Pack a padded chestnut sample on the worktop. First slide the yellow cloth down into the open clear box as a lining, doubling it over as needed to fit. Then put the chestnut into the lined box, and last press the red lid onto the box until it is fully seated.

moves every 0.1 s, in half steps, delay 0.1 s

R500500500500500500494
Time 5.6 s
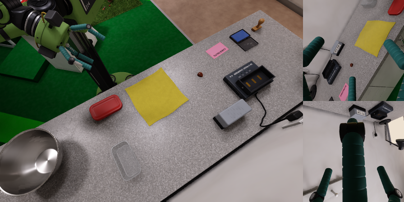C567 R455586326578560483499528596102e345574328 L489593429506535407405529505102e476636511

R505510494497496503500
R516526485493492510487
R528556482489484517500
R538584486485478525493
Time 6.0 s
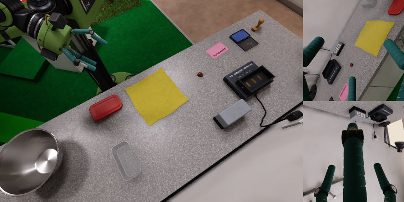C567 R457588325577562484495531595089e346574327 L488593429506535407405529505102e476636511

R541608494481474529500
R540618502480474530493
R536622509480474530500
R532624516481474529493
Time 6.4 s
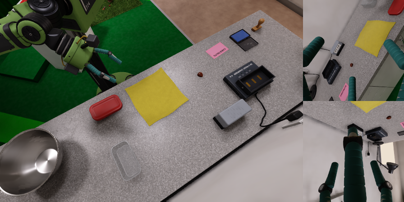C567 R464607323567573487475538589075e355573320 L489593428506535407405529505102e476636511

R526626522481474529500
R519626526480474530494
R515624528480474530500
R516620526480474530493
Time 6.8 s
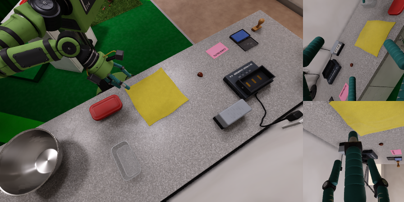C567 R468629327554583488454541578061e369576312 L489593428506535407405529505102e476636511

R519618521481474529500
R525616515480474530496
R526612508481474529500
R527608503484476526500
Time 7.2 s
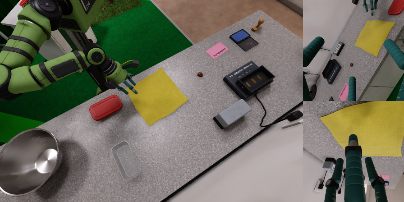C567 R472650331540590485435540564050e386588306 L489593429506535407405529505102e476636511

R525602496487482520500
R525596491491488516500e554554507
R522580488493492510500
R517562488495494506500
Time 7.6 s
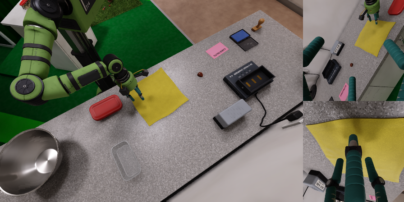C567 R476669330530594482423535554050e398601306 L489593429506535407405529505102e476636511

R510538493497496503500
hold
hold
R500500500
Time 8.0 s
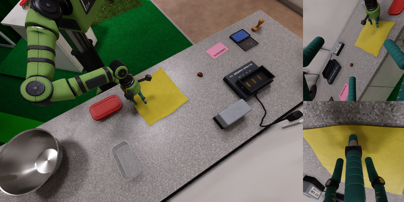C567 R478675329528594482421534551050e402605307 L489593428506535407405529505102e476636511

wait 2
R500504500
R500508500
R500512500
R500514500
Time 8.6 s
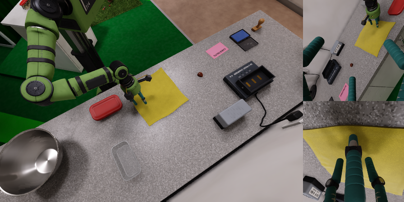C567 R478676329529594481421534551050e402605307 L489593429506535407405529505102e476636511

R500514500
R499514501
R500514500
R500514500
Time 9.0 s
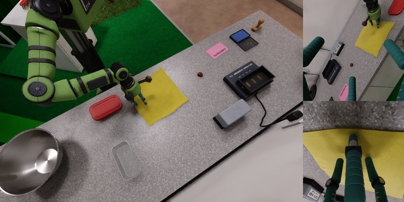C567 R478679329529594482421534551050e402606307 L489593428506535407405529505102e476636511

R500514500
R500514500500500500486
R500500500
hold
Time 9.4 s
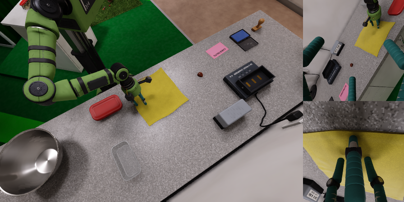C567 R478680329529594481421535551038e403607308 L488593429506535407405529505102e476636511

hold
hold
hold
hold
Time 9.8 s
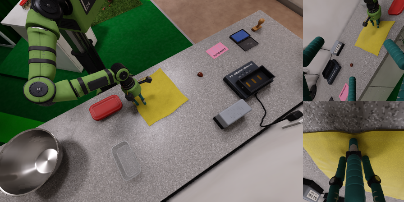C567 R478679329528594482421534551036e403607308 L489593428506535407405529505102e476636511

R500504500500498500484
R500506500499496501464
R500508500500498500500
R500508500
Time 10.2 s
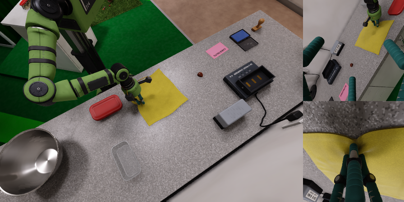C567 R478680329528594481420534550007e403607308 L489593429506535407405529505102e476636511

hold
hold
R500502500499498501500
hold
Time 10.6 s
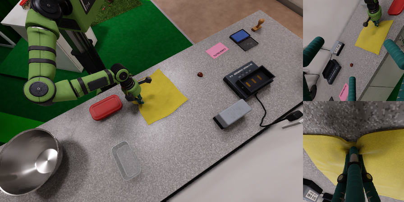C567 R478680329529594482421534550006e403607308 L489593429506535407405529505102e476636511

hold
hold
R503484500
R507462498501502499500
R513434498501504499500
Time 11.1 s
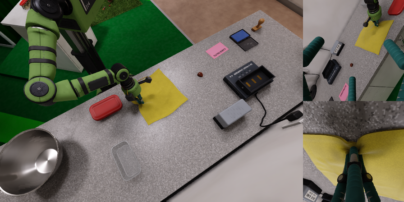C567 R478679329529594481420534550006e403606307 L489593429506535407405529505102e476636511

R517414499501504499500
R523396505503502497500
R529386510501502496500
R533380514501500493500
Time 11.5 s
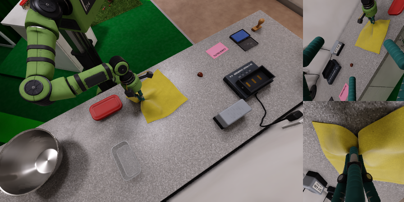C567 R481666329529594482422535552006e403603307 L489593428506535407405529505102e476636511

R534380516
R531378507501500493500
R528378499
R518380481500502494500
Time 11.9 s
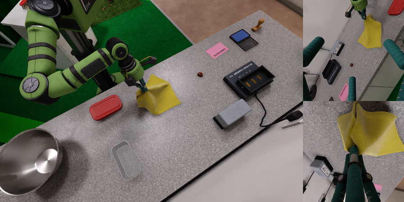C567 R487645331533593482423537552006e408600307 L489593428506535407405529505102e476636511

R509384464497502497500
R498392443494504500500
R488398428493504504500
R480408416493504504500
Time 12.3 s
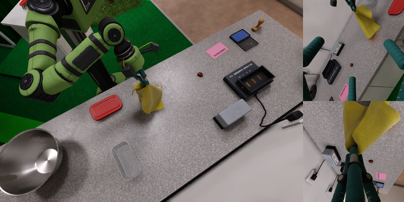C567 R489624326535592481425539552006e411595306 L489593429506535407405529505102e476636511

R476414409492504503500
R474420405492504503500
R473424403490504505500
R471436399490504505500
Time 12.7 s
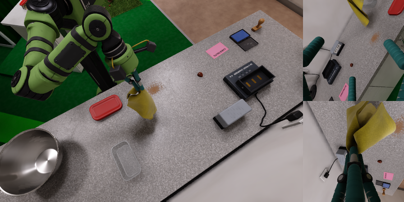C567 R485608310532592476425540552006e409590306 L489593429506535407405529505102e476636511

R471452393490504505500
R470470392490504505500
R471486393490504505500
R471500396490504505500
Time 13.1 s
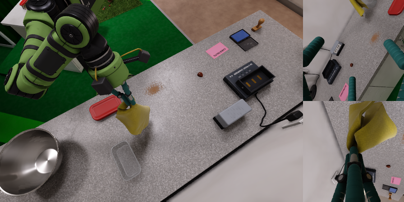C567 R480599292528591471425540552006e406587305 L489593429506535407405529505102e476636511

R471508396492504503500
R471512396492504503500
R471514399492504503500
R477512416493504504500
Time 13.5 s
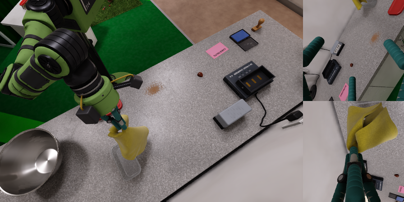C567 R475599274526591466425541552006e403586305 L489593429506535407405529505102e476636511

R482510437494502503500
R492504468496502502500
R497502486
hold
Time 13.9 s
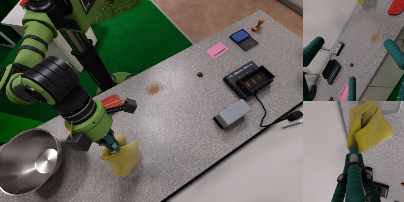C567 R471601261523590463425541552005e403586305 L489593428506535407405529505102e476636511

hold
hold
hold
hold
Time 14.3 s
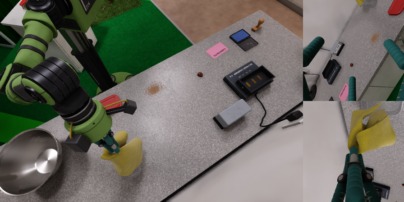C567 R471601261523590463425541552005e403586305 L489593429506535407405529505102e476636511

hold
hold
hold
hold
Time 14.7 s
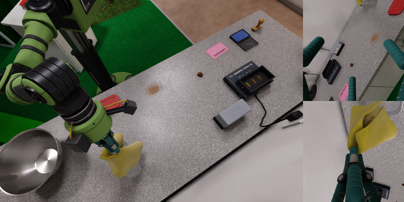C567 R471601261523590463425541552005e403586305 L489593429506535407405529505102e476636511

hold
hold
hold
hold
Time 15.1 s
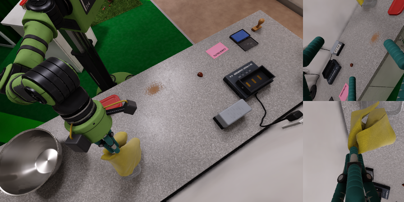C567 R471601261523590463425541552005e403586305 L489593428506535407405529505102e476636511

hold
hold
hold
hold
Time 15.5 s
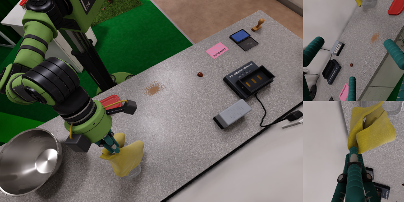C567 R471601261523590463425541552005e403586305 L489593428506535407405529505102e476636511

hold
hold
hold
hold
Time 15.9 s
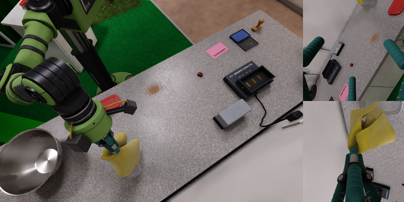C567 R471601261523590463425541552005e403586305 L489593428506535407405529505102e476636511

hold
hold
hold
hold
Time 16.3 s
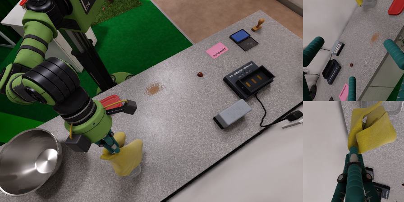C567 R471601261523590463425541552005e403586305 L489593428506535407405529505102e476636511

hold
hold
hold
hold
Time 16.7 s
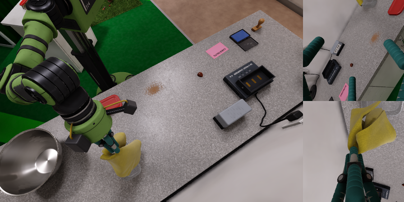C567 R471601261523590463425541552005e403586305 L489593428506535407405529505102e476636511

hold
hold
hold
hold
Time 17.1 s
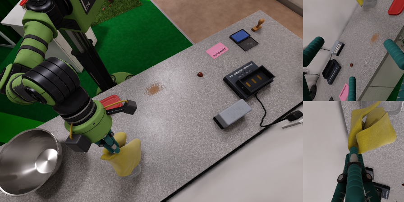C567 R471601261523590463425541552005e403586305 L489593428506535407405529505102e476636511

hold
hold
hold
hold
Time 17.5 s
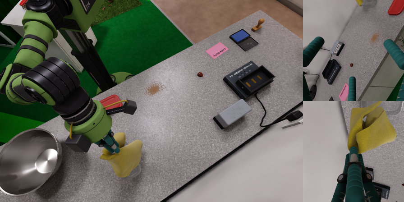C567 R471601261523590463425541552005e403586305 L489593428506535407405529505102e476636511

hold
R497516492499500501500
R492536482
R485562472497500503500
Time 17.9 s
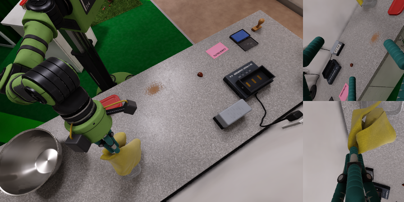C567 R471601261523590462425541552005e403586305 L489593429506535407405529505102e476636511

R479572467
R465570464497502503500
R449556463497502503500
R434534460496502504500
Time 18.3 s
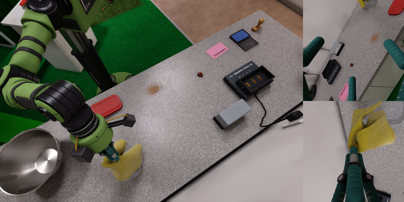C567 R468613255522590461424540551005e397588305 L489593428506535407405529505102e476636511

R425518457496500507500
R432508461496502507500
R448504471
R471502484
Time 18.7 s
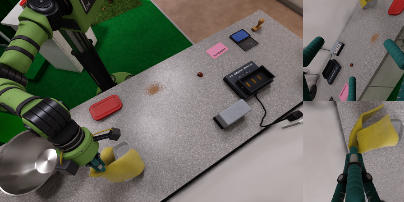C567 R456618248518589459423539551005e388586306 L489593429506535407405529505102e476636511

R488500492499500501500
hold
hold
hold
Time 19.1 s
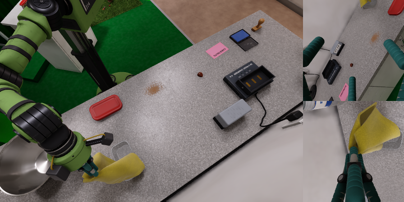C567 R452618246517589458423538551005e385585306 L489593428506535407405529505102e476636511

hold
hold
hold
hold
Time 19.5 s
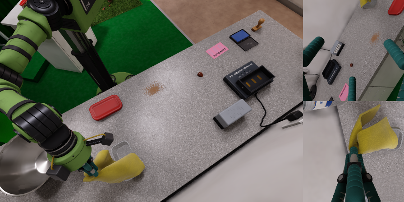C567 R452618246517589458423538551005e385585306 L489593428506535407405529505102e476636511

hold
hold
hold
hold
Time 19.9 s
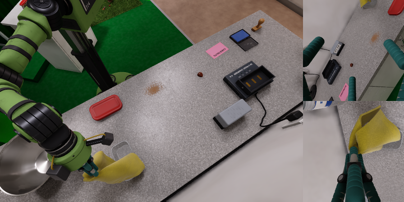C567 R452618246517589458423538551005e385585306 L489593428506535407405529505102e476636511

hold
hold
hold
hold
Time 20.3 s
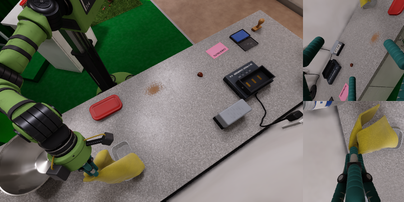C567 R452618246517589458423538551005e385585306 L489593428506535407405529505102e476636511

hold
hold
hold
hold
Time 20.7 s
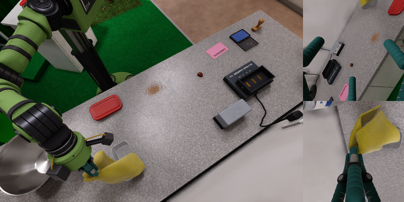C567 R452618246517589458423538551005e385585306 L489593428506535407405529505102e476636511

hold
hold
hold
hold
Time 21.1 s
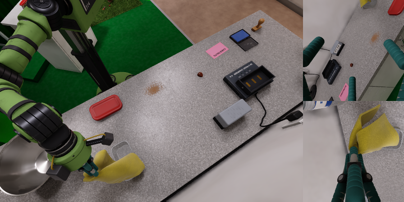C567 R452618246517589458423538551005e385585306 L489593428506535407405529505102e476636511

hold
hold
hold
hold
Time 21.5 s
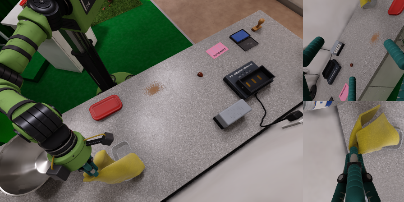C567 R452618246517589458423538551005e385585306 L489593428506535407405529505102e476636511

hold
hold
R490498496500500503500
R478496491
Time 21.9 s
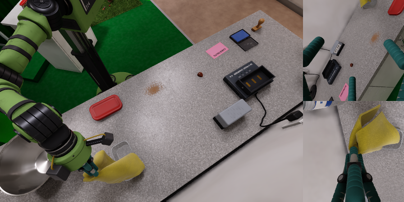C567 R452618246517589458423538551005e385585306 L489593428506535407405529505102e476636511

R464494483499500504500
R455492480
R460494482497502503500
R468494487
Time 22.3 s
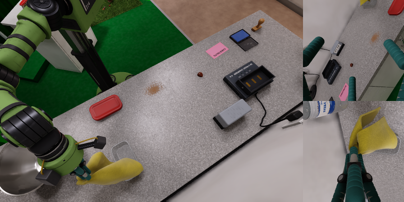C567 R446617243515590458422537551005e383584307 L489593428506535407405529505102e476636511

R484498493
R494498497500500503500
hold
R500500500
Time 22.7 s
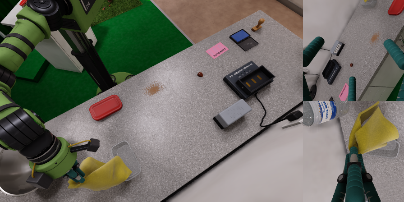C567 R443617242514589458422537551005e381583307 L489593429506535407405529505102e476636511

hold
hold
hold
hold
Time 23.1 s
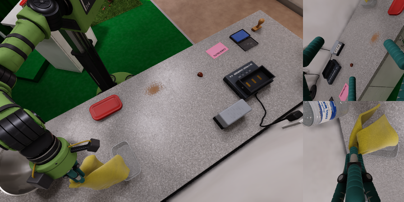C567 R443617242514590458422536551005e381583307 L489593428506535407405529505102e476636511

hold
hold
R519504509500500497500
R539510517501500496500
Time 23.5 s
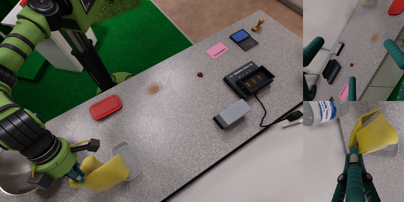C567 R443617242514590458422536551005e381583307 L489593428506535407405529505102e476636511

R563524529503498494500
R576534536503498494500
R579550538503498494500
R573558539503498494500
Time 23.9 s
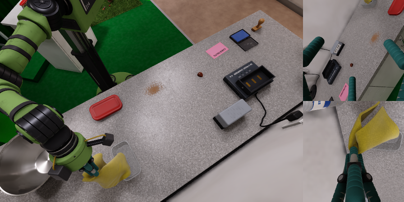C567 R455622247517590459423538551005e387586306 L489593428506535407405529505102e476636511

R568560542504498493500
R568556547504498493500
R570552551504498493500
R560554548504498493500
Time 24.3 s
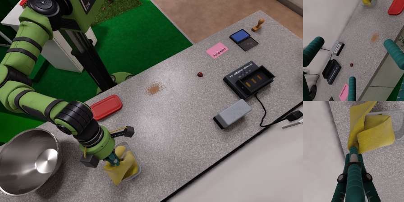C567 R466631254521590461424540552005e390588305 L489593428506535407405529505102e476636511

R519554523501498496500
R470552494499500501500
R430544467497502506500
R418538459497502509500
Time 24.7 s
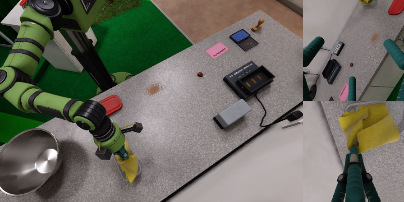C567 R468641257522590461424541551005e391590305 L489593429506535407405529505102e476636511

R434542465
R463552481
R511554505500500500500
R549552524503500497500
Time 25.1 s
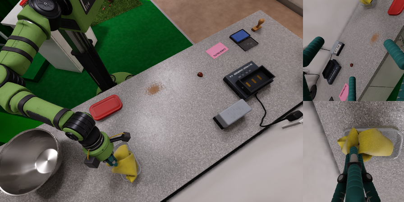C567 R458649252519590461423539551005e385588306 L489593429506535407405529505102e476636511

R569552535503498494500
R562560531503498494500
R532570513
R500576497500500500500e517516499
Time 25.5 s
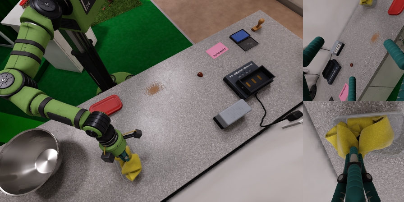C567 R468659257522590462424540551005e392593305 L489593428506535407405529505102e476636511

R481572488
R484562491
R493548496
R496536499
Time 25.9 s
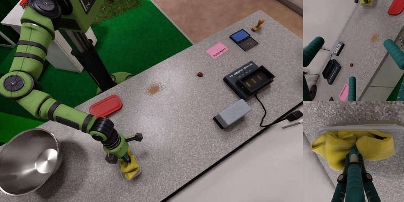C567 R466671256522590462424540552005e394596306 L489593429506535407405529505102e476636511

R497522500
hold
hold
hold
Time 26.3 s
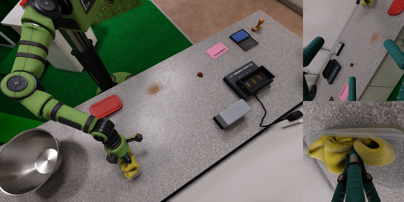C567 R466674256522590461424541551005e395597306 L489593429506535407405529505102e476636511

R499508499
R501502499500500500500
hold
hold
hold
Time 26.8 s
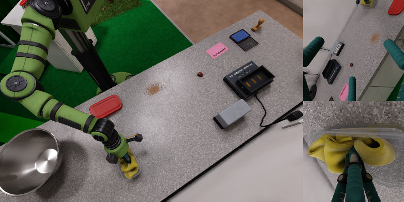C567 R466673256522589461425541551005e395597306 L489593429506535407405529505102e476636511

hold
R499508499501502501516
R497510500503502503500
hold
R499506501502498504490
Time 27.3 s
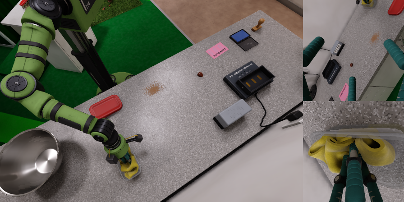C567 R466673256522590462425541552020e395597306 L489593429506535407405529505102e476636511

R499482499500496503500
R500454500500494500504
R507420507501494499500
R519404521503492497500
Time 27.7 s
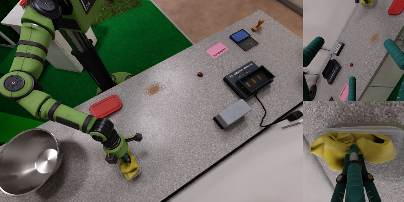C567 R466669256522590462424540550015e394596306 L489593428506535407405529505102e476636511

R543418548504490498500
R563448573506488500500
R579476591506486500500
R584488595506486500500
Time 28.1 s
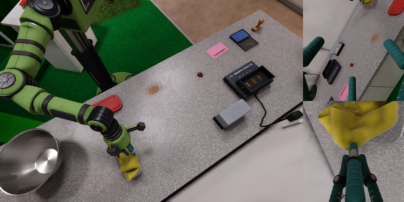C567 R474656265525591466421540547021e393593305 L488593429506535407405529505102e476636511

R582492594507486501500
R581490595507488501500
R581490595507488501500
R582490596506488500500
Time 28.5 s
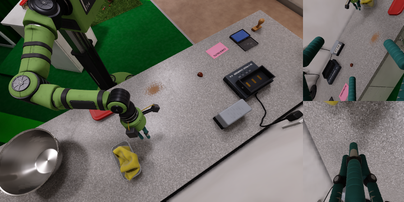C567 R488654282527592472417537542021e402597306 L489593428506535407405529505102e476636511

R582490596506486500500
R581490595506486500497e573510516
R581490595507486501500e579510521
R581492595506488500500
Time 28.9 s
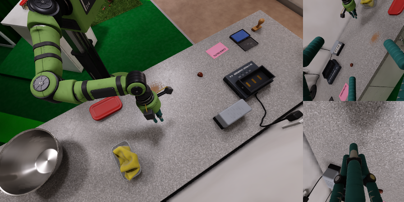C567 R503653299529593477414536536018e415600308 L489593428506535407405529505102e476636511

R582496596507488498500
R584500595504488496500
R582502594503486491500
R581506595501486487500
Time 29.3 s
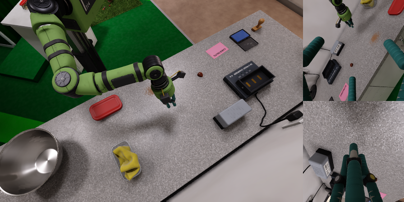C567 R518652315532593483412536531018e429603313 L489593429506535407405529505102e476636511

R581510595500486486500
R581512595500488486500
R584512595498488484500
R585512593499488483500
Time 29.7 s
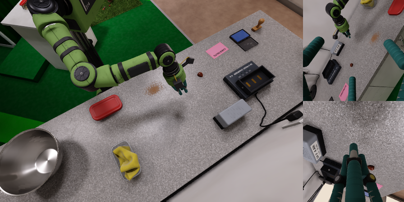C567 R532654332540590486413543523018e440606321 L489593428506535407405529505102e476636511

R584512595499486483500
R582512594501486484500
R581510595500486486500
R582512594498488484500
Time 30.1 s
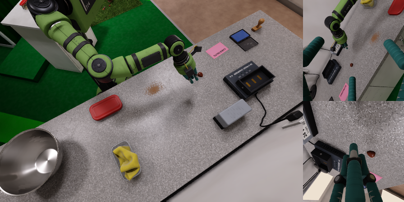C567 R547656349549586489415551516018e451608331 L489593428506535407405529505102e476636511

R579518591499488483500
R574530585499488483500
R560548567499486483500
R544562549500488486500
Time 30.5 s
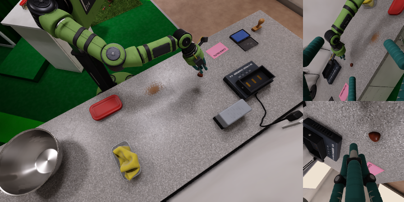C567 R561660365558581493419558510018e461610345 L489593429506535407405529505102e476636511

R528562529500490489500
R518548519500492492500
R509530508
hold
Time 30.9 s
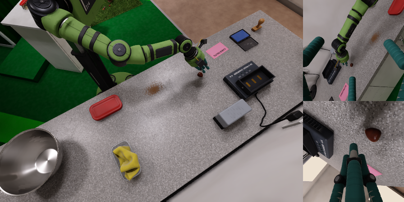C567 R566669371563577496423563505018e463615354 L489593428506535407405529505102e476636511

R500504500500500497500
hold
hold
hold
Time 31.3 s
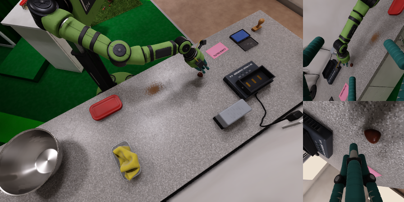C567 R566670371564577496424564504018e463616354 L489593429506535407405529505102e476636511

R510514501500500503500
R517528502
R517540505502498504500
R507542501500500503500
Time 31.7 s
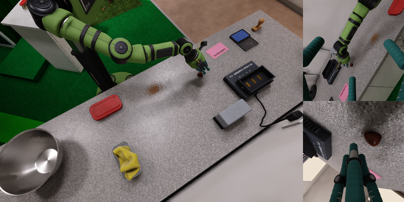C567 R568673371563577497423563504018e464615357 L489593428506535407405529505102e476636511

R487534502500500514500
R469524501501500523500
R452510502501500534500
R441508502503500538500
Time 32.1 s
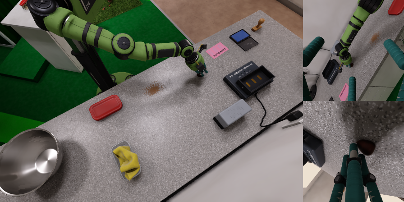C567 R566679372556583497417556504018e466616363 L489593428506535407405529505102e476636511

R432504505503500538500
R425502504502500532500
R422500504502500521500
R422498501500500511506
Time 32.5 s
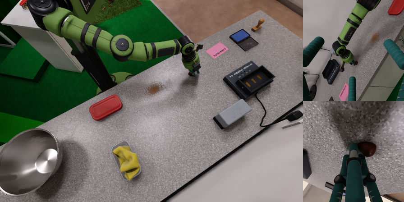C567 R554679373537593498407537505018e466614360 L489593429506535407405529505102e476636511

R431488501500500506500
R442476503499500504516
R462464503500494508500
R476464502499490516511
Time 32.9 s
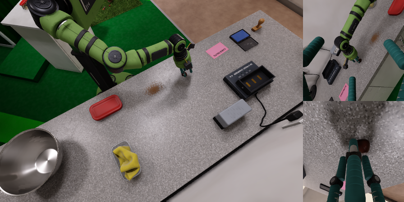C567 R542677373534594498406534505036e459616347 L489593428506535407405529505102e476636511

R483472501499482524500
R484484502498478531511
R482494502497474535500
R480496501497474535505
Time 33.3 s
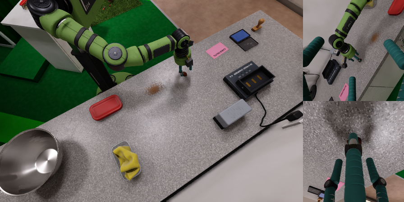C567 R539672373520598500402520494056e461612347 L489593428506535407405529505102e476636511

R482498502497478530500
R486498500498486523500
R492498500499492513500
hold
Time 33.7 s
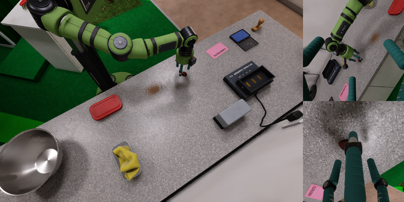C567 R536672373502600500402502482060e466608355 L489593429506535407405529505102e476636511

hold
hold
R508506500500492497500
R517514502498482496500
R526522502498470496500
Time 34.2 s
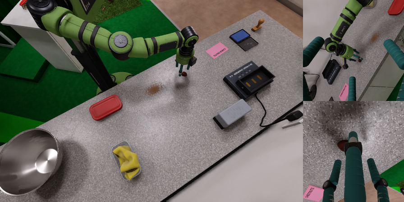C567 R536672373501600500402501480060e467608357 L489593428506535407405529505102e476636511

R528528502497466494493
R524532501498474496500
R514534500498484496491
R506532500
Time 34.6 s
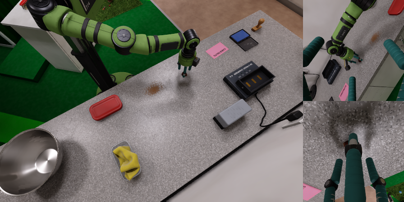C567 R540676373504600500407504463053e469608364 L489593429506535407405529505102e476636511

R501526499500496497484
R500516500500500500500
R500508500500502500484
R501502501500502500500
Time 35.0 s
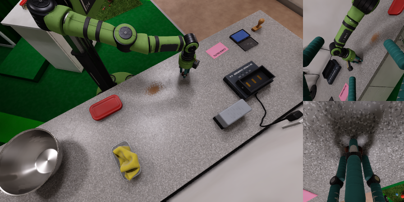C567 R541681373505600500409505460034e470609368 L489593428506535407405529505102e476636511

R501500499500498500500
R500500500
R500500500500498500494
hold
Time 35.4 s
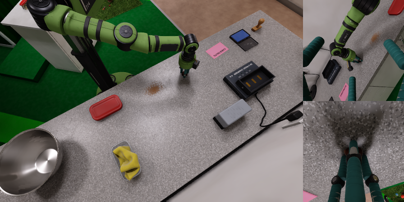C567 R541681373505600500409504459028e470609370 L489593429506535407405529505102e476636511

hold
hold
R497478494
R491454486
R484424474
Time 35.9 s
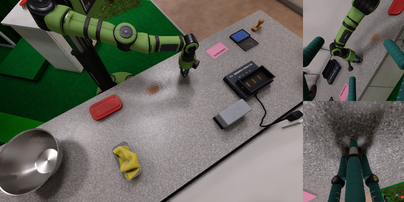C567 R541681374505600500409504459028e470609368 L489593429506535407405529505102e476636511

R475412463
R463416443498504496500
R449432422496508493500e445492383
R437452403493512490500
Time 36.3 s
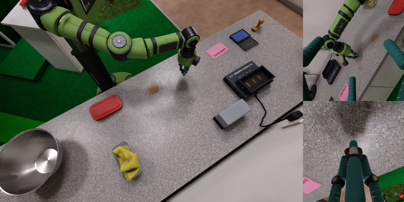C567 R537667368506600499409505460028e466605352 L489593428506535407405529505102e476636511

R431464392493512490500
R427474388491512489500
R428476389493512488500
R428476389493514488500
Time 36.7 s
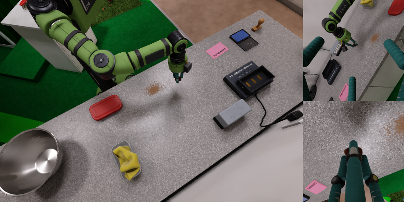C567 R526659350513599494407510466028e452605331 L489593428506535407405529505102e476636511

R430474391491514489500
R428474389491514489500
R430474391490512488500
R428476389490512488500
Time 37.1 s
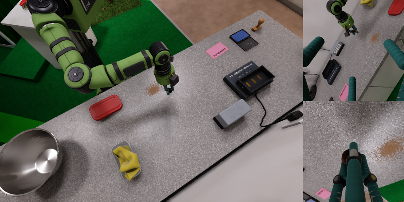C567 R513655330520597487405516473022e435603316 L489593429506535407405529505102e476636511

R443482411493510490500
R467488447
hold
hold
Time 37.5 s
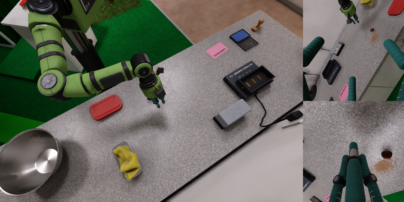C567 R502651314526595481405521478022e420600309 L488593428506535407405529505102e476636511

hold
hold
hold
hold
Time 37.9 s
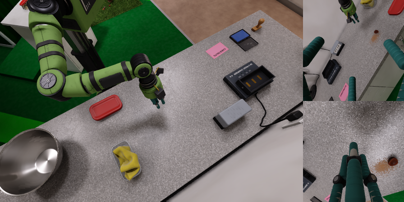C567 R503651314525595481405521478022e420600309 L489593429506535407405529505102e476636511

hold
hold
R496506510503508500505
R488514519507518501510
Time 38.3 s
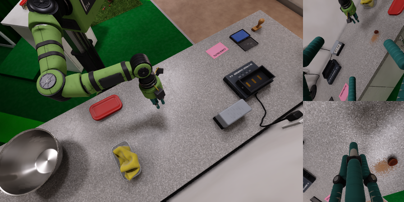C567 R503651314525595481405521478022e420600309 L489593429506535407405529505102e476636511

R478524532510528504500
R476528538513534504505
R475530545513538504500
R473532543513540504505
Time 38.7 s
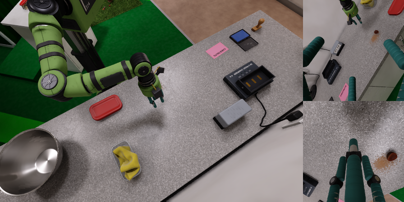C567 R500655318521596483402520493037e420601310 L489593428506535407405529505102e476636511

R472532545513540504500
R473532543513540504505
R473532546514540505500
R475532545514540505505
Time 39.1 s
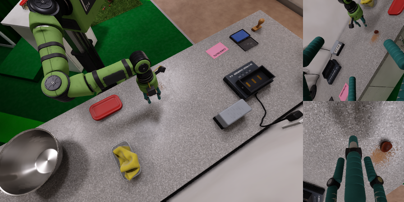C567 R494661327515598486404518521047e420604310 L489593429506535407405529505102e476636511

R473532546514540505500
R475530545513540504505
R473530543513540504500
R474530542513538504500
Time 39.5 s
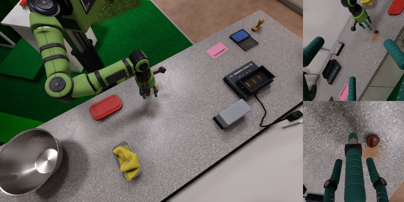C567 R490666334510599491411513543058e421607311 L489593429506535407405529505102e476636511

R477526536511532502500
R484518529509524503500
R491510516
R497504506503506500503
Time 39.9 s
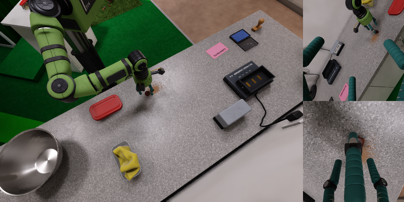C567 R486671341507600496421508561058e420609312 L489593429506535407405529505102e476636511

R500502500501500501503
R500500500501500501503
hold
hold
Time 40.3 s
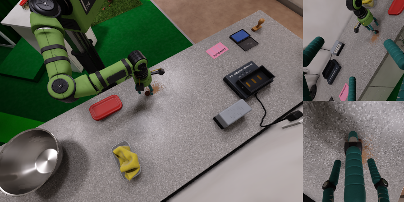C567 R486671342506600497423507563061e420610312 L489593429506535407405529505102e476636511

hold
R501514499
R503530500499500499493
R503544500
R501546501501500499492
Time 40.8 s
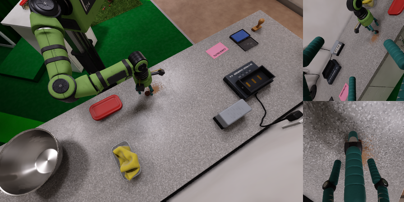C567 R486673342506600497423507563058e420611312 L489593429506535407405529505102e476636511

R501538499
R500530500500500500484
hold
R501506501500502500484
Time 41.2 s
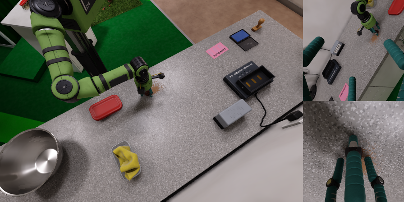C567 R486680342506600497423506563040e420613313 L489593428506535407405529505102e476636511

R500502500
R500500500500500500500
hold
R500500500500498500494
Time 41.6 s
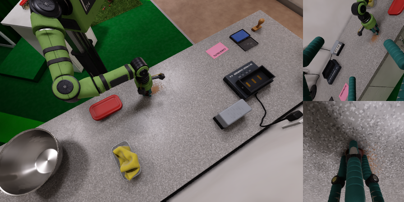C567 R486681342506600497423507564028e420614313 L489593429506535407405529505102e476636511

hold
hold
hold
R498480496
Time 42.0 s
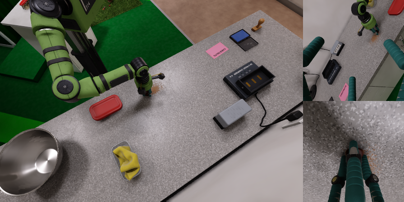C567 R486681342506600497423507563027e420614313 L489593429506535407405529505102e476636511

R497456489
R495426482
R492412471499500499500
R487414449496504496500
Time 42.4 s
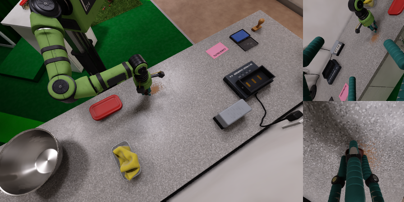C567 R486673340507600497423507563027e419611312 L489593428506535407405529505102e476636511

R481424424490508493500
R474442402487510491500
R471454388484510488500
R471460382484512485500
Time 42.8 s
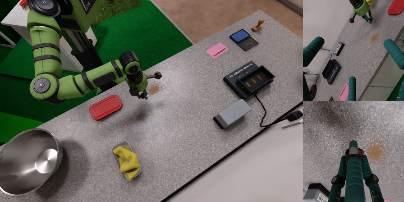C567 R482660326511599491426514566027e412603308 L489593429506535407405529505102e476636511

R469462381483512486500
R471464382483512486500
R471468382483512486500
R469474381484512488500
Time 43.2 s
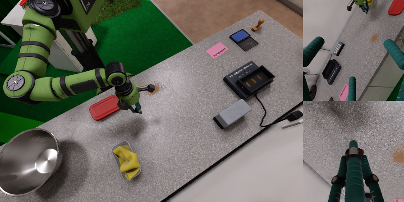C567 R477653305518596480432527569027e399596305 L489593429506535407405529505102e476636511

R469480381485514489500
R469490386490514493500
R471500393494514497500
R473508398499514499500
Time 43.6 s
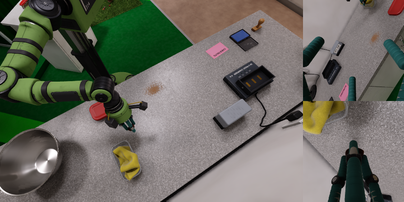C567 R472650285522593471440536572027e390591305 L489593429506535407405529505102e476636511

R473514398500516500500
R473518398499516501500
R474518402499514501500
R478516419499512501500
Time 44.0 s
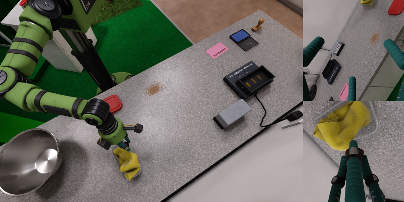C567 R467652266519593470447536577027e389591306 L489593429506535407405529505102e476636511

R482512440
R489506468499504501500
hold
hold
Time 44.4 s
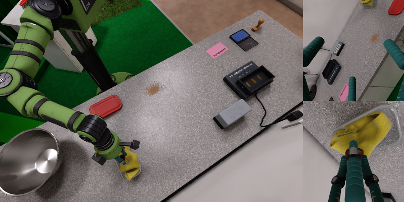C567 R464654256517593469450536579027e392592305 L489593428506535407405529505102e476636511

R501500501
hold
R503502500
R514508500503500500500
R527518501506500500500
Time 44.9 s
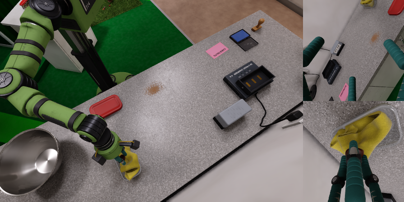C567 R464654256517593468450536579027e392592305 L489593428506535407405529505102e476636511

R542530501509500503500
R547538500509500503500e565526501
R531540493507500504500e551520504
R504538487
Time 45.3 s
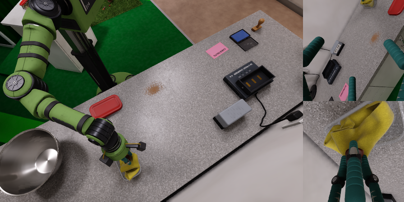C567 R470659256516595473450531581027e400597306 L489593429506535407405529505102e476636511

R478534482
R467532483
R470532485499500501500
R478536491
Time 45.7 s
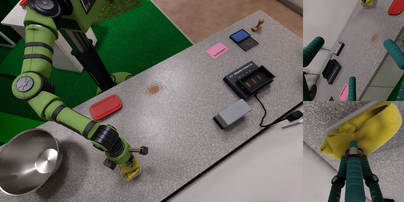C567 R469665254515595474450530581027e402598306 L489593429506535407405529505102e476636511

R490534493
R493530496501502501510
R494520497501502501503
R496510499500504500504
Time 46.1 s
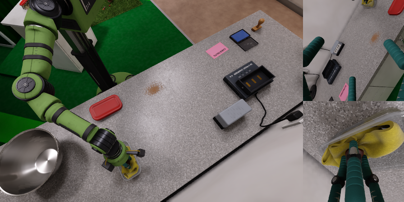C567 R466671252514596474450529581037e402600306 L489593429506535407405529505102e476636511

R499506499500500500500
hold
hold
hold
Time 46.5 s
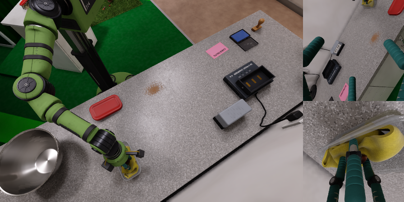C567 R465672252514596474450530581036e402600306 L489593429506535407405529505102e476636511

hold
hold
R500494500
R500482500
R500466500
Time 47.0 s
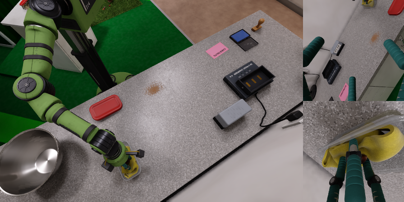C567 R465671252514596474450529581036e402600306 L489593429506535407405529505102e476636511

R500452500500500500503
R500434500
R500424500500500500504
R500430500
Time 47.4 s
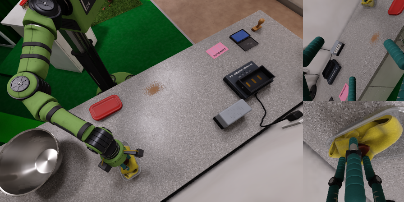C567 R465662252514596474450529581040e400597306 L489593428506535407405529505102e476636511

R500446500
R500470500
hold
R501498499
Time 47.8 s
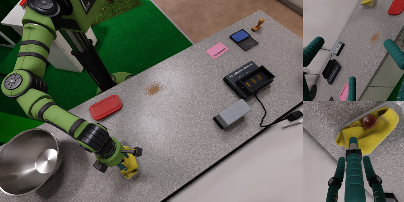C567 R465653252514596474450529581040e399595305 L489593429506535407405529505102e476636511

hold
hold
R512506476494500497480
R522512450489500495472
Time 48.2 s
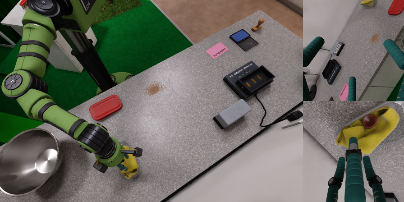C567 R465653252514596474450529581040e399595305 L489593428506535407405529505102e476636511

R534524422483500492500
R537534414478500491500
R532542428478500491500
R522542453483500492500
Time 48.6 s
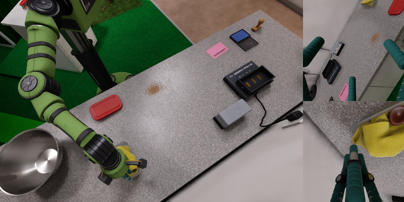C567 R471658239518592465451539578012e408598306 L489593428506535407405529505102e476636511

R506536481
R496526502
R485516522501500501500
R480508533506500503500
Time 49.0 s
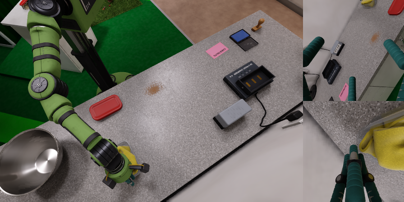C567 R472664236521589460452545576012e412602308 L489593429506535407405529505102e476636511

R477510539509500505500
R477514539510500504500
R483524533510500504500
R488528524507500504500
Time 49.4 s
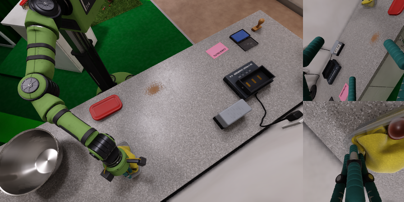C567 R469665243518591464451540578012e405601306 L489593429506535407405529505102e476636511

R495530514
R499520507
R497492503
R499458504501500499508
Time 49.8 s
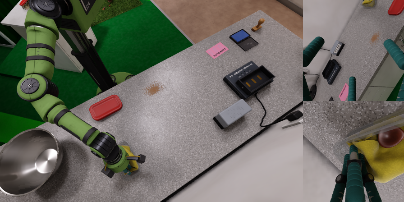C567 R467670245517593466451538578012e404601306 L489593428506535407405529505102e476636511

R495428511503500500500
R494416521504500501515
R490424531506500503500
R488440533506500503500
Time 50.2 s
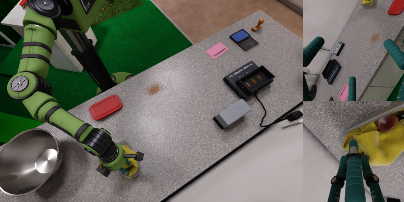C567 R467658248517593468451536579030e400597306 L489593428506535407405529505102e476636511

R489464523
hold
hold
hold
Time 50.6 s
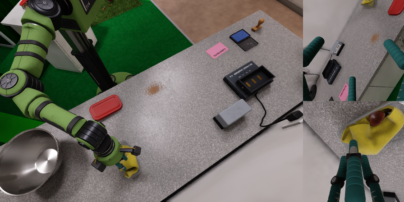C567 R465652252516594469450534580030e396594305 L489593429506535407405529505102e476636511

hold
hold
hold
hold
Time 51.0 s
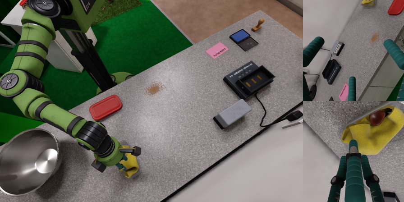C567 R465652252516594470450534580030e396594305 L489593429506535407405529505102e476636511

hold
R510524498500500500484
R517546497500500500482
R516564498
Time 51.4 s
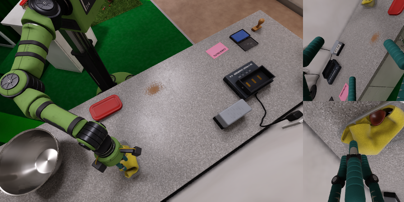C567 R466655251516594470450534580012e398595305 L489593429506535407405529505102e476636511

R508562497
R501556499
R497552497
R490544493
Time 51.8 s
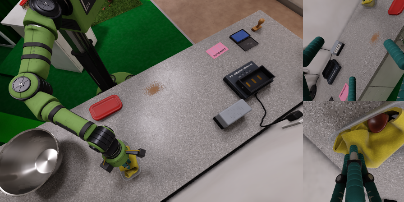C567 R468664251516594470450534580012e400598306 L489593428506535407405529505102e476636511

R484538491
R481532488
R481528491499500501500
R487520493
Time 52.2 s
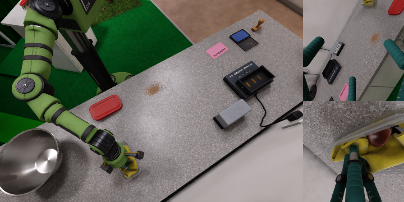C567 R465671249516594470450534580012e401600306 L489593429506535407405529505102e476636511

R491510497
R497488500
R497464503
R500436506
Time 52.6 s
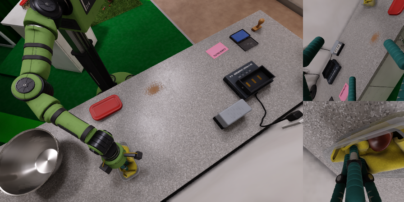C567 R464671249516594469450534580012e400600306 L489593429506535407405529505102e476636511

R502418510500500500518
R507408512
R509414514501500499500
R509442508
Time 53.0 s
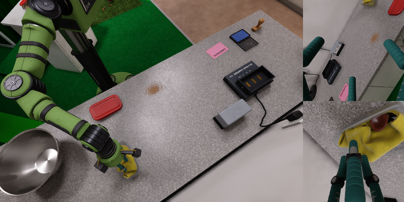C567 R464657251516594469450535580030e397596305 L489593429506535407405529505102e476636511

R504474504
hold
hold
hold
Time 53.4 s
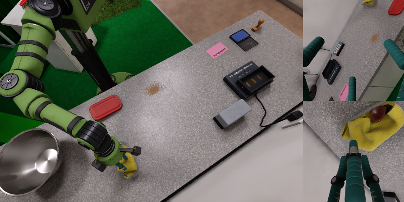C567 R465652252516594470450534580030e396594305 L489593428506535407405529505102e476636511

hold
hold
R475506471500500503540
R449512444499500504500
R434524424
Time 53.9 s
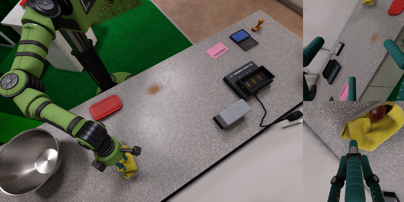C567 R463652249515594470450534580039e396594305 L489593429506535407405529505102e476636511

R440532433
R460540455
R479542478
R496544496
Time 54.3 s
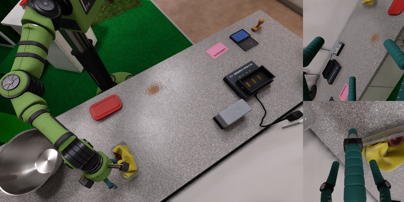C567 R454657239514594469450534580070e396595305 L489593428506535407405529505102e476636511

R501542501
R503542503
R504542501
R504540501
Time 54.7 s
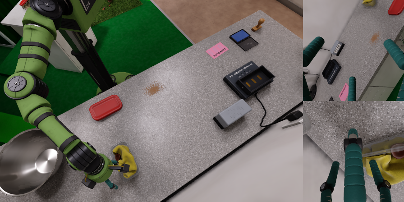C567 R454665239514594469450534580070e398598306 L489593429506535407405529505102e476636511

R504534501
R501522501
hold
R500492503
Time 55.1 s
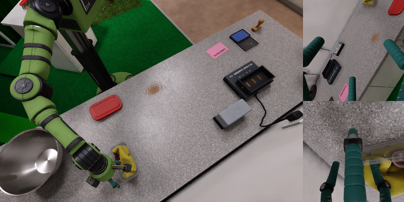C567 R454671239514594469450534580070e400600306 L489593428506535407405529505102e476636511

R500472503
R502444504
R502424507
R499412518
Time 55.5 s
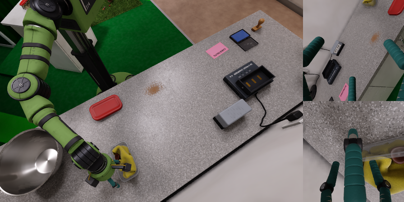C567 R454667239514594469450534580070e398598306 L489593428506535407405529505102e476636511

R497418530
R497444527
hold
hold
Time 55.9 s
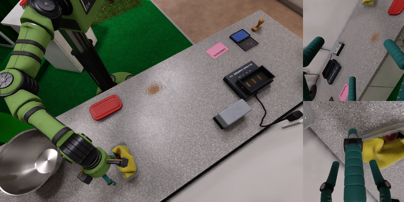C567 R454652244514594469450534580070e392592305 L489593429506535407405529505102e476636511

hold
hold
hold
R492498520500508497497
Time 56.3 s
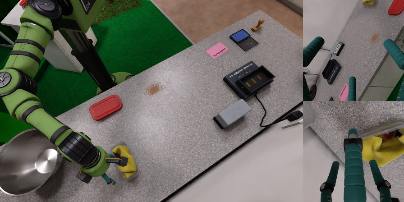C567 R454653244514594469450534580070e392592305 L489593428506535407405529505102e476636511

R484496540503518494491
R474496563505530491500
R467496579507538490494
R465496590508542488500
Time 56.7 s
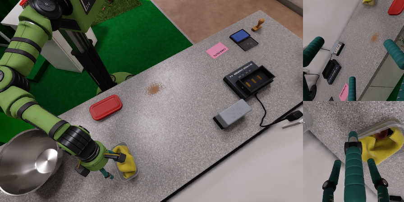C567 R452652249514594469458534584061e386589306 L489593428506535407405529505102e476636511

R465496593507544487495e441460516
R465498593508544486500e443460520
R466500592509544487500e448468520
R466504586514542494500
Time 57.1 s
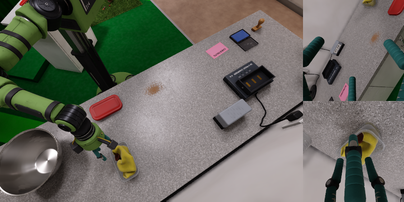C567 R446651265513594468484534593049e375581309 L489593429506535407405529505102e476636511

R467504582518540501500
R470508576523538508500
R471508575524536512500
R471510575526536513500
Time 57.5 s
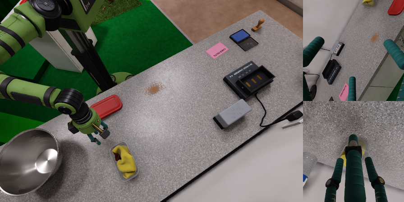C567 R440652280508596474509525596049e370577311 L489593429506535407405529505102e476636511

R471510575527536512500
R471514572527536512500
R473518570527534512500
R474536566524532512500
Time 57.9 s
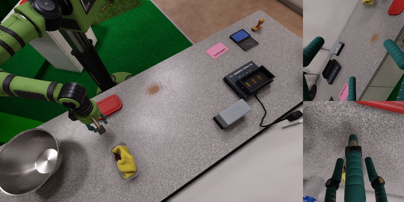C567 R435654293497599489529511595049e371577311 L489593428506535407405529505102e476636511

R477550560522530509500
R482556549517524508500
R487544534511516505500
R494526519
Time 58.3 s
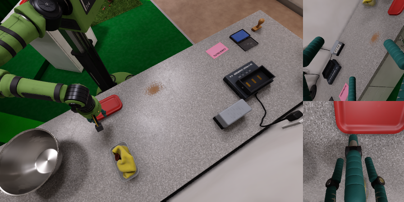C567 R430661304490599504546501589049e372578310 L489593429506535407405529505102e476636511

hold
hold
hold
R500514500
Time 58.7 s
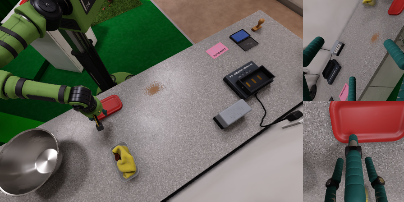C567 R429664306489599507549500587049e373578310 L489593429506535407405529505102e476636511

R500528500
R500542500
R501546501500500500496
R501544501
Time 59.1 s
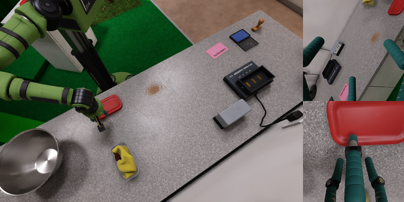C567 R430669306489599507549499587049e374580309 L489593429506535407405529505102e476636511

R501536501500500500496
R500528500
R500522500500500500482
R499514499500502500500
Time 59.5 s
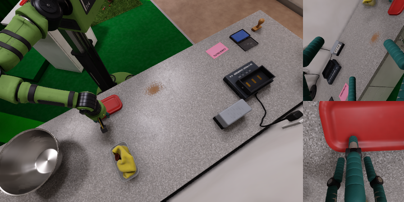C567 R430676307488599507549499587041e377582308 L489593428506535407405529505102e476636511

R500506500500502500475
R500500500
R500500500500498500500
hold
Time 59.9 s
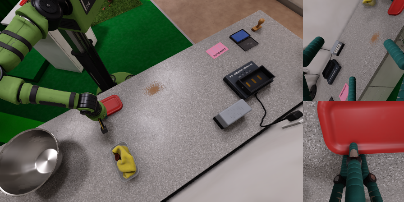C567 R430677307488599507550499587019e377583308 L489593428506535407405529505102e476636511

hold
hold
R501476499500506500500
R503452497499512499500
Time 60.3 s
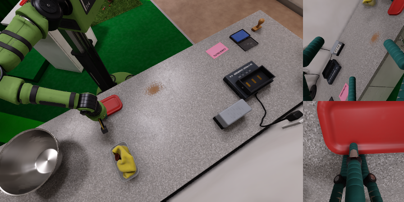C567 R430677307488599507549499587019e377583308 L489593428506535407405529505102e476636511

R505422491497518497500
R504414487497524497500
R505426486496532499500
R504450487496538499500e485492508
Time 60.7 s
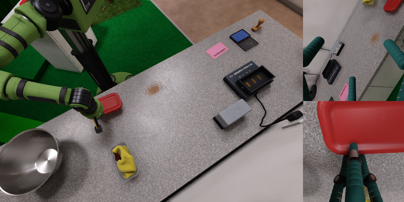C567 R430664305491599506559500581019e373578310 L489593429506535407405529505102e476636511

R504470490496542499500
R505474489496542499500
R505474489494544497500
R507474487494544497500
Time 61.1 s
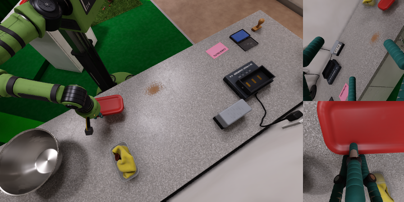C567 R431658303493600506577502564019e371577311 L489593428506535407405529505102e476636511

R505474486494544497500
R505474486494542497500
R505476486494542497500
R507478484494544497500
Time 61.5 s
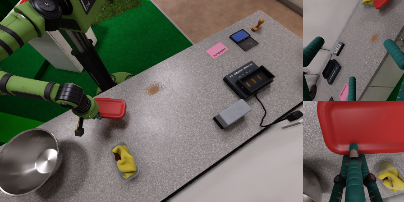C567 R432653300496600503591502541019e369575312 L489593429506535407405529505102e476636511

R507480484494544497500
R507480484494544497500
R508482483494542497500
R509484478494542497500
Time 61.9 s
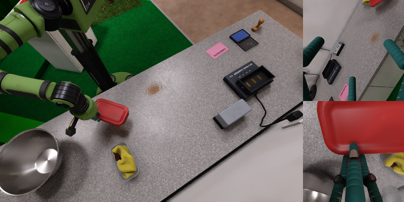C567 R433649298498600500599502514019e368574312 L489593428506535407405529505102e476636511

R514486461494542497500
R521486443494542497500
R530494421494540497500
R535506407494538497500
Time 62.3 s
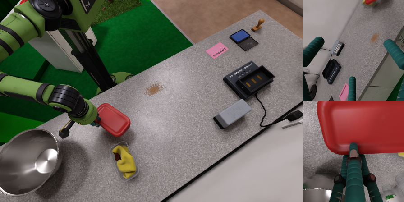C567 R436647290499600497599500488019e370575312 L489593429506535407405529505102e476636511

R538514401494536497500
R538516398494536497500
R538514401494536497500
R536514403493536499500
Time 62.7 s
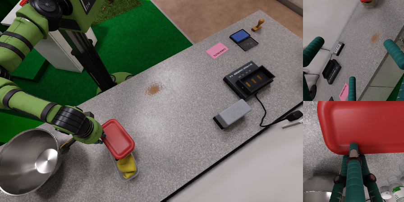C567 R443649273500600495594499466019e379582308 L489593428506535407405529505102e476636511

R531512420493530499500
R525508438493522499500
R513504466496512499500
hold
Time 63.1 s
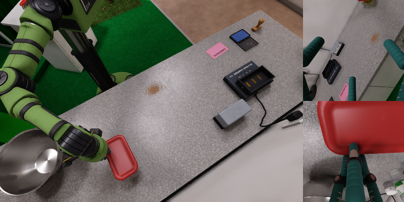C567 R448651259499600492587497450019e391591305 L489593428506535407405529505102e476636511

R500500497
hold
hold
R503510500
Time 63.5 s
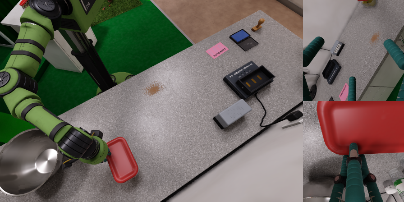C567 R448651259500600492586496449019e393592305 L489593429506535407405529505102e476636511

R503520500
R501534501500502500500
R501540501
R501538501
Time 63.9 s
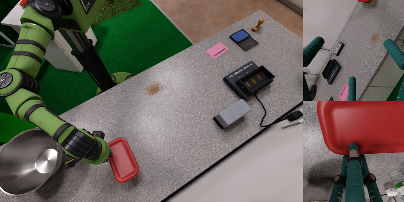C567 R448655259499600492586496449019e393593305 L489593429506535407405529505102e476636511

R501532499
R500524500
R500520500
R500516500
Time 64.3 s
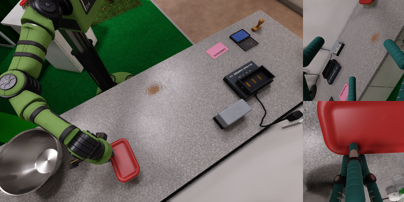C567 R449660259500600492586496448019e394594305 L489593428506535407405529505102e476636511

R500512500
R500506497
R498502493
R498500490
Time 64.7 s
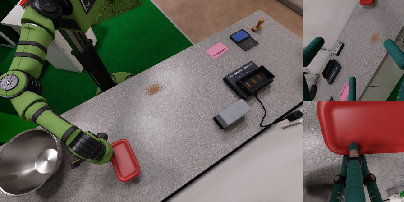C567 R449662258500600492586496448019e394595305 L489593429506535407405529505102e476636511

R497500489
R497500492
R498502493
R498504496503500497500
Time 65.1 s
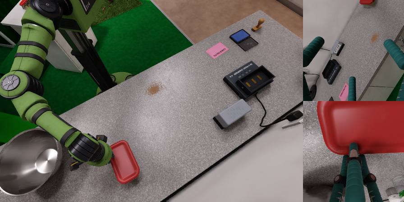C567 R448662257500600492586496449019e395596305 L489593429506535407405529505102e476636511

R498506496508500494500
R497508497511502491500
R498510496514502491500
R497512497514502491500
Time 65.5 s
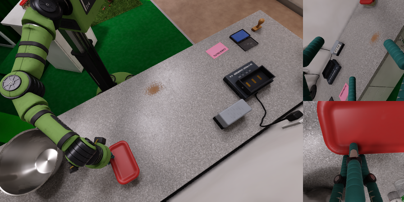C567 R448663256503600497585495448019e395596305 L489593429506535407405529505102e476636511

R497512497514500491500
R499510499
R499508499
hold
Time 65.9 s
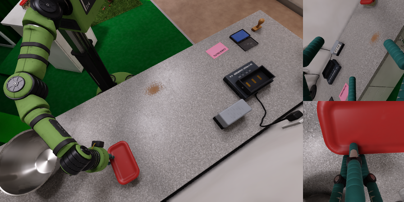C567 R447665256508600504585495447019e397598306 L489593429506535407405529505102e476636511

hold
hold
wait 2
R505500491501502501525
R509500484501504501540
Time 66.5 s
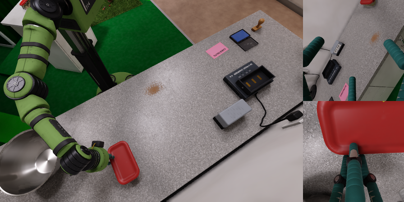C567 R447666256509600504585495448019e397598306 L489593429506535407405529505102e476636511

R515504475501502501540
R513510477500498500538
R511512485500498500500
R504514496
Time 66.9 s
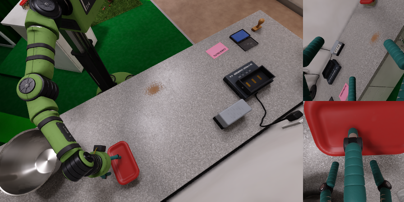C567 R450667252508600505585495447072e404600306 L489593428506535407405529505102e476636511

R500516500
R499520499
R499526499
R497530497
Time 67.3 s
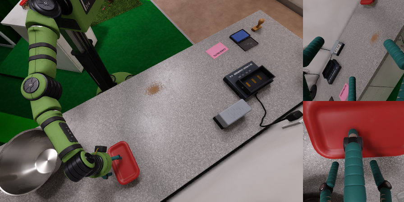C567 R450668252510599505585494447072e407602307 L489593429506535407405529505102e476636511

R497532497
R494532497
R493532496
hold
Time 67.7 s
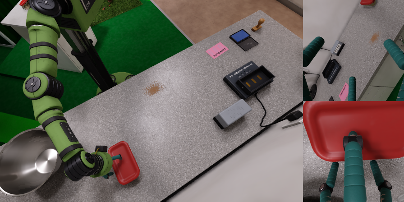C567 R451669252512599505584492447073e408602307 L489593430506535406405529505102e476636511

hold
R490504493495498511500
R489474495490500510500
R486438503485500508500
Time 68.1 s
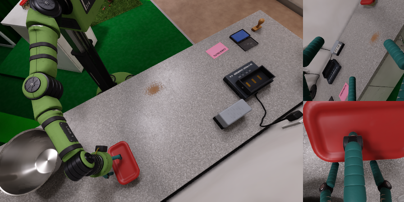C567 R451668252511599504585493447071e407602307 L489593429506535406405529505102e476636511

R488406519482500502504
R480398542479500499500
R477412560474500498500
R473428570473502497503e393412518
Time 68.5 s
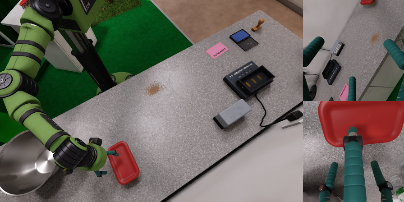C567 R447652257510599490585486448076e387589306 L489593429506535407405529505102e476636511

R470430579470502497500e400418527
R469432577472502495500
R471440569476500497500
R478458550484500496500
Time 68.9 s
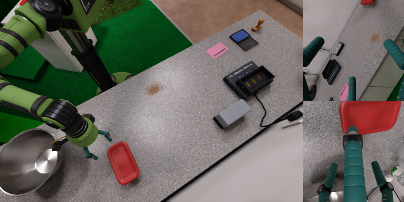C567 R443642269511596474584477451079e374578310 L489593428506535407405529505102e476636511

R490476526493500499500
hold
hold
hold
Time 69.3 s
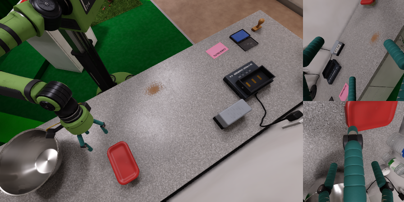C567 R441637274512594469583473452079e368573313 L489593429506535407405529505102e476636511

hold
hold
hold
hold
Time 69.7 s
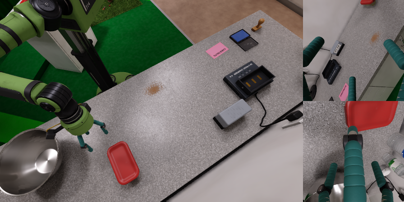C567 R441637274512594469584473452079e368573313 L489593429506535407405529505102e476636511

hold
hold
hold
hold
hold
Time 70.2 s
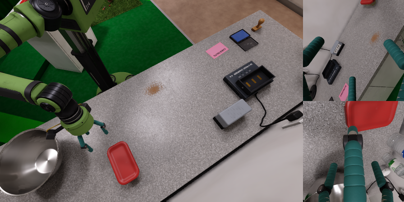C567 R441637273512594469584473452079e368573313 L489593428506535407405529505102e476636511

hold
hold
hold
hold
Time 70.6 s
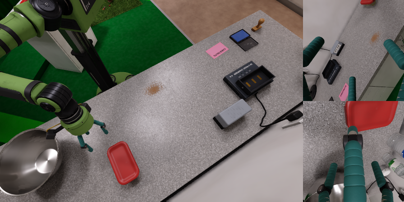C567 R441637273512594469584473452079e368573313 L489593428506535407405529505102e476636511

hold
hold
hold
hold
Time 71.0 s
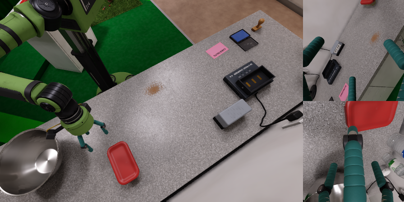C567 R441637273512594469584473452079e368573313 L489593428506535407405529505102e476636511

done
